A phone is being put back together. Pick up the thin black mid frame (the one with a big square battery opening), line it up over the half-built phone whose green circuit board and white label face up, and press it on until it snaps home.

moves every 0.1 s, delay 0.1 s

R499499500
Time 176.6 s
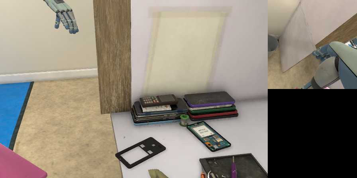C527 R435562500501600500582499443081t513490603i518589604m503590605r489590602l476588586e393502411

Rm500499500
Ri498500500m500484499r500491501l500498501
Ri496500500m500463488r500464495l502480506
R499499499i496500500m501453468r502446473l505455497
Ri497500500m502464463r502456456l506448473
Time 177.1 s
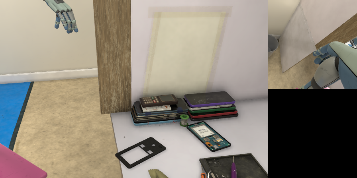C527 R435562500501600500582500443073t513490603i515589604m503563600r489566602l477576590e393502411

Rm502483472l504466460
Rm501496488
Rm500499494l500500488
Rt500501500m500500496r500501495l500501495
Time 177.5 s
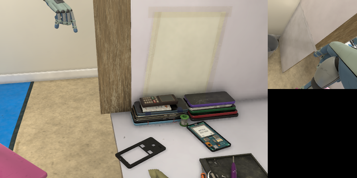C527 R435562499501600500582500443061t513489603i513589604m505537566r491533560l482532553e393502411

R502501492500495500500t500508501i500492501e503494489
R506502480500487500500t500511498i500489497e507486471
R510503466501479500500t500514492i500487491e507478452
R512504456501471500500t500513487i500488487e494472439
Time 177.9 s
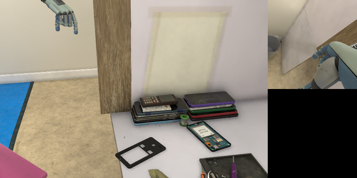C527 R437563494500600500589500454046t513499603i513578603m505537562r491534555l482533550e394499405

R512505449500467500500t500510489i500490490
R512505446500466500500t500510493i500490495
R514506445500465500500t501510497i501490498
R514506446501465500500t501506499i501495500
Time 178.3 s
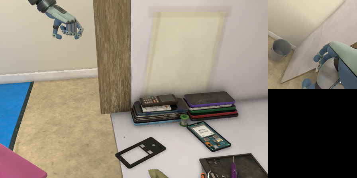C527 R443566471500600500600500502025t513513591i513565592m505537562r491534555l482533550e387487378

R513505452501468500500i501495500
R512504459500473500500i500497500
R511503465500476500500
R510503468500478499500t500502500
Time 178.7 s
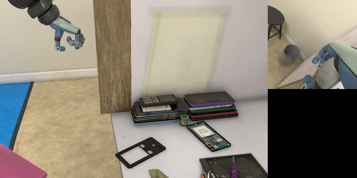C527 R449569452499600500589501545018t514517591i514559591m505537562r491534555l482533550e371483361

R511503470500480499500i501498499
R511504473499481500500t501511497i502489496m500500498r500500499l501500499
R511504473499481500500t500503499i500497499m500499500r500499500l501500500
R512505472500480500500t501511496i501491496m500500498r500500499l500500499
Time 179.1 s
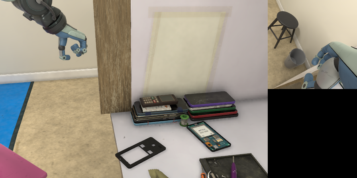C527 R454571438499600500572501570009t514523589i515552589m505537561r491534555l482533549e365482357

R514506471500479500500t500497501i499506502m500500501r500500501l500500501
R515506471500478500500
R517507469500476499500
R523511462500471499500
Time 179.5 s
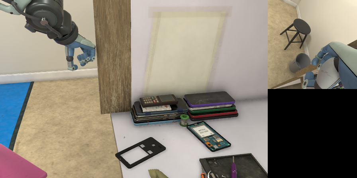C527 R461574426499600500546500589011t515523590i515556591m505536562r491534556l482533550e369482356

R529514457500466500500
R533517458499464500500
R535520460499464499500
R536523463500464500500e564518508
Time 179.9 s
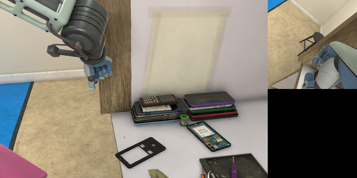C527 R474581408500600500498500600013t515521590i514557591m505536562r491534556l482533550e386484358

R535524468500465500500
R532524475500468500500
R527522480500475500500
R523520485499482500500
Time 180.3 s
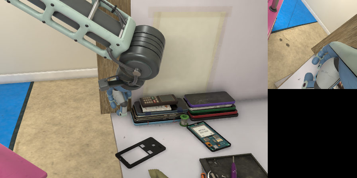C527 R489591395500600500450499587013t515521590i514557591m505536562r491534556l482533550e413493361

R518516489499489499500
R515514491
R511511494500499500500
R505505497
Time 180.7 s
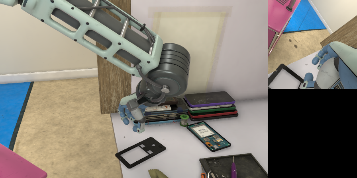C527 R498598390500600500439500579013t515521590i514557591m505536562r491534556l482533550e426500360

hold
hold
R499499501
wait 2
R499498501
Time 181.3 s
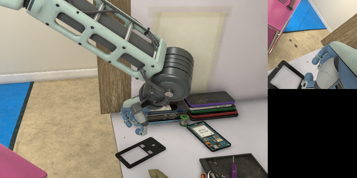C527 R498599390500600500439500579013t515521590i514557591m505536562r491534556l482533550e427501360

R498497501
hold
R499499500
hold
hold
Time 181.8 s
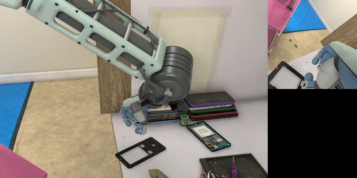C527 R498599390500600500439500579013t515521590i514557591m505536562r491534556l482533550e427501360

R498506501
R497515502e504503504
R497522502500501500500e507505505
R497526502
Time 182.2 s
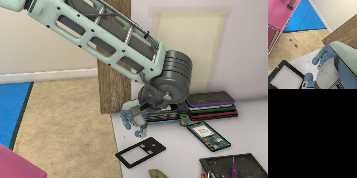C527 R498602390500600500439500579013t515521590i514557591m505536562r491534556l482533550e428502361

R498522501
R499515501500500499500
R499508501
R499505500
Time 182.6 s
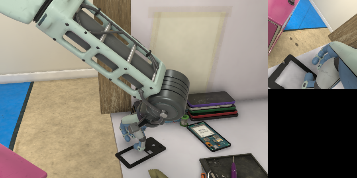C527 R497612391500600500440500580013t515521590i514557591m505536562r491534556l482533550e432505362

R499504500
R499503500
R499502500
R499502500
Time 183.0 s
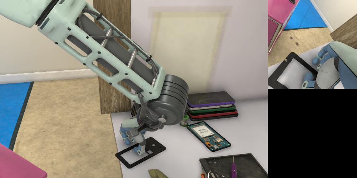C527 R497614391500600500440500580013t515521590i514557591m505536562r491534556l482533550e433505362

Ri500501501
hold
Rt499500501i499501502
hold
Rt500502501i500499502
R499502500t500505500i500496501
hold
R499502500i500496501
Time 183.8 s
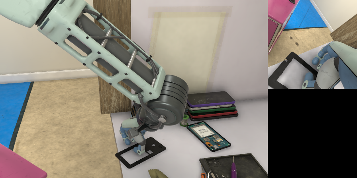C527 R497614391500600500440500580011t514523590i514556591m505536562r491534556l482533550e433505362

R499501500i500496501
hold
Rt500502500i500496501
Ri500496501
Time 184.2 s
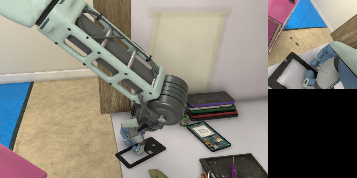C527 R497614391500600500440500580005t514527590i515551591m505536562r491534556l482533550e433505362

Rt500502500
Rt500503500i500496501
Rt500503500i500496501
Rt500501501
Rt500501499i500499499r500500499
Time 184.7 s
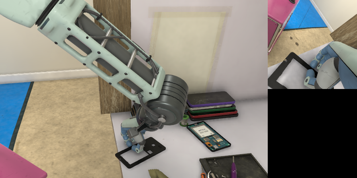C527 R497614391500600500440500580000t514529591i516547591m505536562r491534556l482533550e433505362

Rt501503498i501498498m500500498r500500497l500500498
Rm500500497
Rt501504499i501497499l501500498
Ri500497500m500500497r500500498l501500498
hold
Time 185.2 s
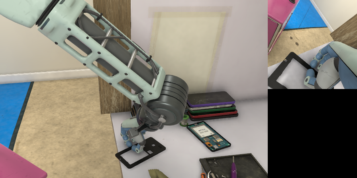C527 R497614391500600500440500580000t515529590i516547590m505537559r492534553l482533548e433505362

hold
Rm500500498r500501498l500501498
hold
R499499500
R499498500
R499496500
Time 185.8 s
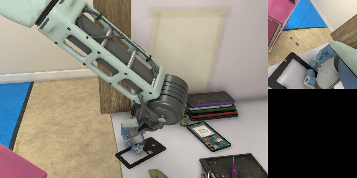C527 R497614391500600500440500580000t515529590i516547591m505537556r492535550l482534545e433505362

R499491500
R499485500
R499483500
R499485500
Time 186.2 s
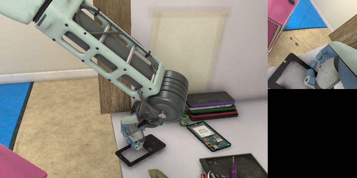C527 R497611391500600500440500580000t515530591i516547592m505537556r492535550l482534545e431504361

R500490500
hold
R499498500
hold
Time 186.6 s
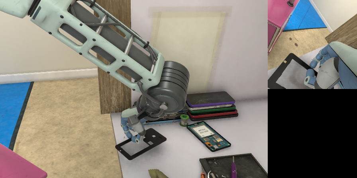C527 R497607391500600500440500580000t515530591i516547592m505537556r492535550l482534545e430503361

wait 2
R502493501500502500500
R506487502500504500500
R510484503500510500500
R514483503500518500500t500503499i501496498r500501499
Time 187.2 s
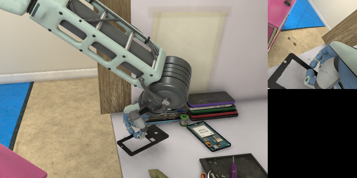C527 R499604391500600500443500582000t515530591i516547592m505537556r492535550l482534545e429502361

R520482505500524500500
R525483506500528500500e495497505
R527485507499529500500
R528487507499529499500
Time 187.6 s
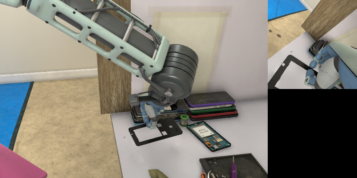C527 R509597394499600499478501597000t515529591i516546591m505537556r492535549l482534545e427501361

R530489507500530499500
R530491507500530500500
R530493508500529500500
R530495508499529499500
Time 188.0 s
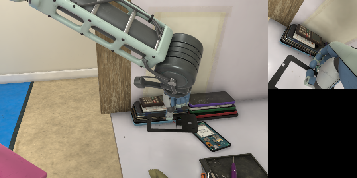C527 R522593397499600499523501597000t515529591i516546591m505537556r492535549l482534545e426501364

R531497507499529499500
R530498507500529500500e504506520
R530500508500529500500e505508525
R530502508500529500500
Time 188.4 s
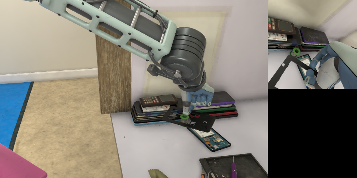C527 R536592400498600499562502578000t515529591i516546591m505537556r492535549l482534545e428503370

R529504507500528500500
R526506507499526500500
R521506506499522499500
R515507504500516499500
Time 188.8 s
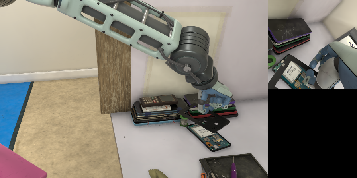C527 R549595403497600499588503547000t515529591i516546591m505537556r492535549l482534545e431509383

R514513503500509500500
R514518504
R509516502
R503510500
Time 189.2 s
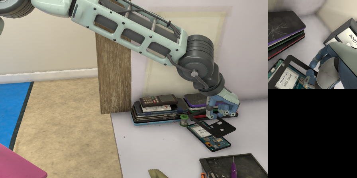C527 R555601405497600500593503537000t515529591i516546591m505537556r492535549l482534545e436515389

R500504500500500499500
R499502500
hold
hold
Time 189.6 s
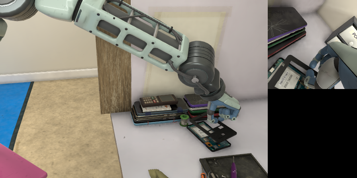C527 R556603405497600500593503537000t515529591i516546591m505537556r492535549l482534545e438516389

R499498501
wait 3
R499498499
hold
hold
R498498500
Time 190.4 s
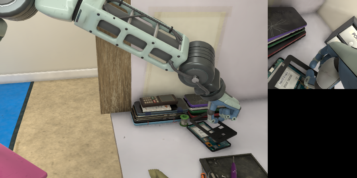C527 R556603405497600500593503537000t515529591i516546591m505537556r492535549l482534545e438516389

Rt501504498i500498499
hold
R499501501499501502500
R500505502499502506500
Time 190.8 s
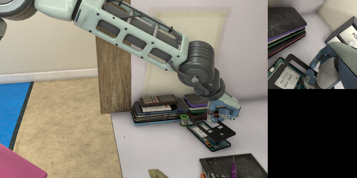C527 R556603405497600500593503536000t515529591i516546591m505537556r492535549l482534545e438516389

R500507502499503509500
R500508501498504510500
R499510502498503507500e508515513
R498510503e504509508
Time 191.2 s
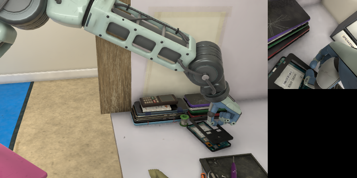C527 R556607406484599497594516532000t515529591i516546591m505537556r492535549l482534545e441522394

R497508503500500501500
R497505502
R497503501
R498501501
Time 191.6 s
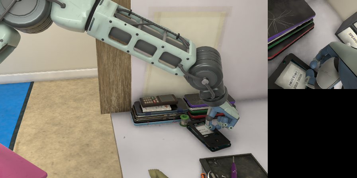C527 R555611407482598497593518531000t515529591i516546591m505537556r492535549l482534545e442524396

R499501500
hold
hold
Rt500505498i501497499
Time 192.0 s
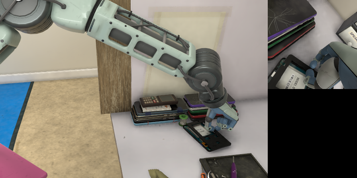C527 R555612407482598497593518531000t515529591i516546592m505537556r492535549l482534545e442524396

hold
hold
R498496500500500499500
R496494500500500498500
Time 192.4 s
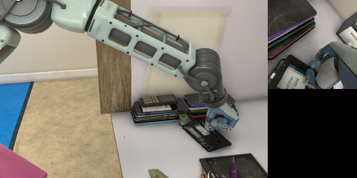C527 R555612407483598497593517531000t515530591i516547592m505537556r492535549l482534545e442524396

R494493499499499497500
R493494499498498496500t500504498i500496498
R494496499499498496500
R495499500
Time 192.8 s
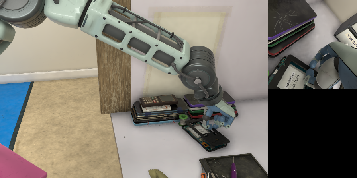C527 R553610407487599495594513533000t515530591i516547592m505537556r492535549l482534545e440521396

R497499499500500499500
hold
R499498500
hold
R499498500500500499500
R498498500501500497500
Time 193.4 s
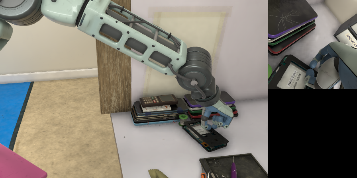C527 R552610406489599496594512533000t515530591i516547592m505537556r492535549l482534545e438520395

R498498501502500495500
R498499501502500494500
R497499501502500494500
R497500500501500495500
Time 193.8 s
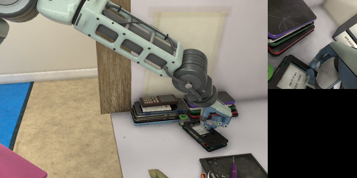C527 R552610407495600498594505533000t515530591i516547592m505537556r492535549l482534545e437518393

hold
R498501501501500499500
R499501500
hold
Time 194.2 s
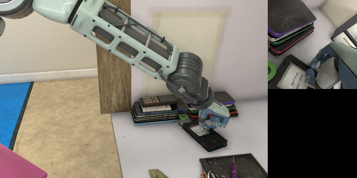C527 R552611407499600499594501533000t515530591i516547592m505537556r492535549l482534545e436516391

R499500500
hold
hold
hold
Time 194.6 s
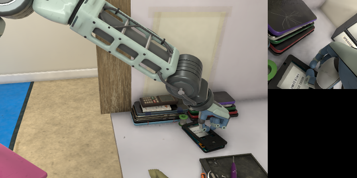C527 R552612407500600500594500533000t515530591i516547592m505537556r492535549l482534545e437516390

R499497500
R499496500500501500500t500503498i501495497
R498496499499502500500
R498496498499503501500
R498497498500504501500
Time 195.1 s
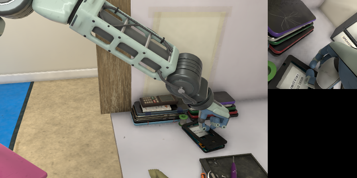C527 R552611407499600499595501532000t515529591i516546592m505537556r492535549l482534545e436516391

R498498498500503501500
R497500499500502500500
R497500499500502500500
R498500499
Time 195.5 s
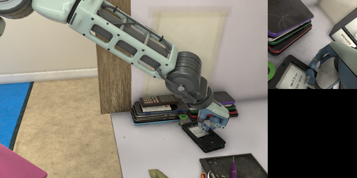C527 R551611406498600499596502528000t515529591i516546592m505537556r492535549l482534545e435516393

hold
R499500500
R499500500
hold
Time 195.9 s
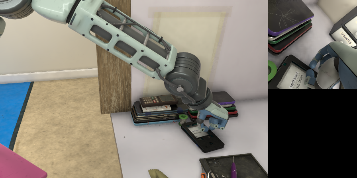C527 R551611406498600499596502526000t515529591i516546592m505537556r492535549l482534545e435516394

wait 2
Rt500502499i500498499
R499497500t500501500i500499500
R498495499t500498500i500502500
R497494499t500497500i500503500
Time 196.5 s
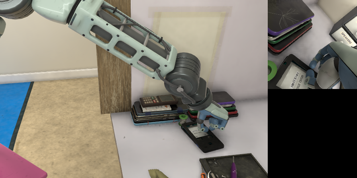C527 R551611406498600499596502527000t514529591i516546592m505537556r492535549l482534545e435516394

R495494498500499500500t500495500i500506500
R493495497500498500500t499489500i498513500m500500503r500500502l500500501
R492496497500498499500t498483501i497520500m500500504
R492497498500497499500t497486500i497517500m500500505
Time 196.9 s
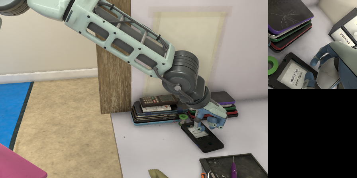C527 R549610405498600499596502528012t514521591i515555592m505536558r492535550l482534546e434514392

R492499497500497499500t498491499r500500502l500500501
R493499496501498499500t500497499m500500502l500500501
R493500497501498500500l500500501e498496494
R492501497500498500500m500500501r500500502l500500501
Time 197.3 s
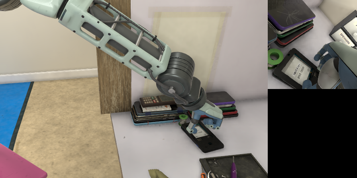C527 R546610403499600500595501532031t512509591i513569592m505536562r492535552l482534547e432511388

R493502498l500500501
R495502498500499500500l500500501
Rr500499501l500500501
R499499499r500499501l501499502
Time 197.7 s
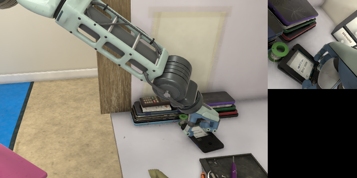C527 R544611402499600500594501534031t513509591i513569592m505536562r492535554l482534548e432510387

R499499500
Rr500499501
hold
hold
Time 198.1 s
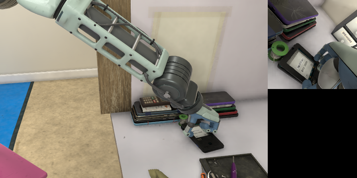C527 R544611402499600500594501534031t513509591i513569592m505536562r492534556l482533550e432510386

R499499501
R499500501
R499501500
hold
R499501500
hold
R499501500500499500500
R499501500500498500500i499501500
R499501500500497500500
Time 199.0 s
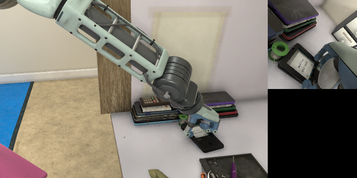C527 R544611403499600500594501534031t513509591i513569591m505536562r492534556l482533550e432510386

R499501500500497500500
hold
R499500500500499500500
hold
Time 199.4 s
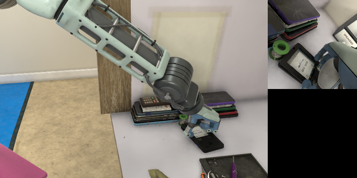C527 R544611403500600500593501538031t513509591i513569591m505536562r492534556l482533550e433510384

hold
hold
R498501499500499500500
hold
R499500499500498500500i500500501
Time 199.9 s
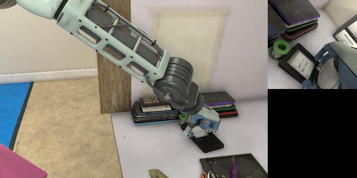C527 R544612403500600500592500539031t513510591i513570591m505536562r492534556l482533550e433510383

Rt500499500
R499500500500499500500
hold
hold
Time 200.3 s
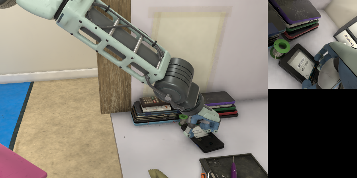C527 R544612403500600500592500540031t513509591i513570591m505536562r492534556l482533550e433510382

R498502500
R499505500499500502500
R499508500
R498510500498500503500
R498513499
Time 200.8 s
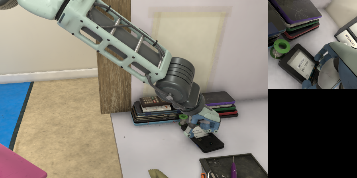C527 R544612403499600499591502540031t513509591i513569591m505536562r492534556l482533550e434511383

R498514500
R498515499
R498515499i499500503
R498516499
hold
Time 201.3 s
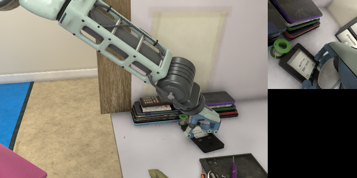C527 R544612403497600498591503540031t513509591i513569590m505536562r492534556l482533550e434511385

hold
R499499500i499500504
R498495499
R496482499
R493466498
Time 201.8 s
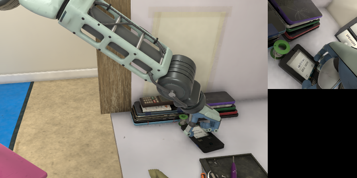C527 R544611402496600498591504540032t513509591i512570593m505536562r492534556l482533550e433511385

R485455497i500500498
R478454494
R474465493
R476479494i500500499
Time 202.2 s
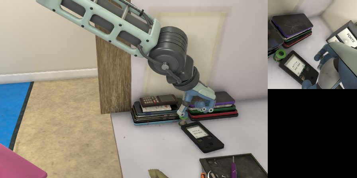C527 R537593400496600498591504540031t513509591i513569592m505536562r492534556l482533550e423503383

R485489496
hold
hold
hold
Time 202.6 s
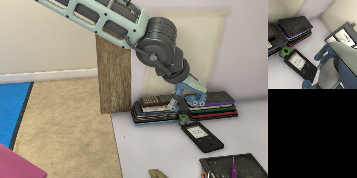C527 R532589399496600498591504540031t513509591i513569591m505536562r492534556l482533550e416499381

hold
hold
hold
hold
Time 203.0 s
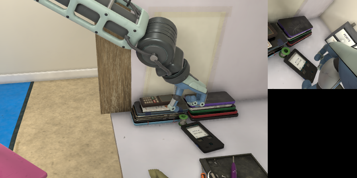C527 R532589399496600498591504540031t513509591i513569591m505536562r492534556l482533550e416499381

hold
hold
hold
hold
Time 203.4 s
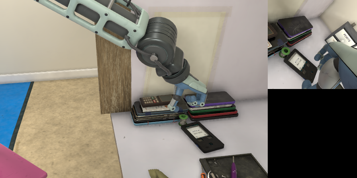C527 R532589399496600498591504540031t513509591i513569591m505536562r492534556l482533550e416499381

done
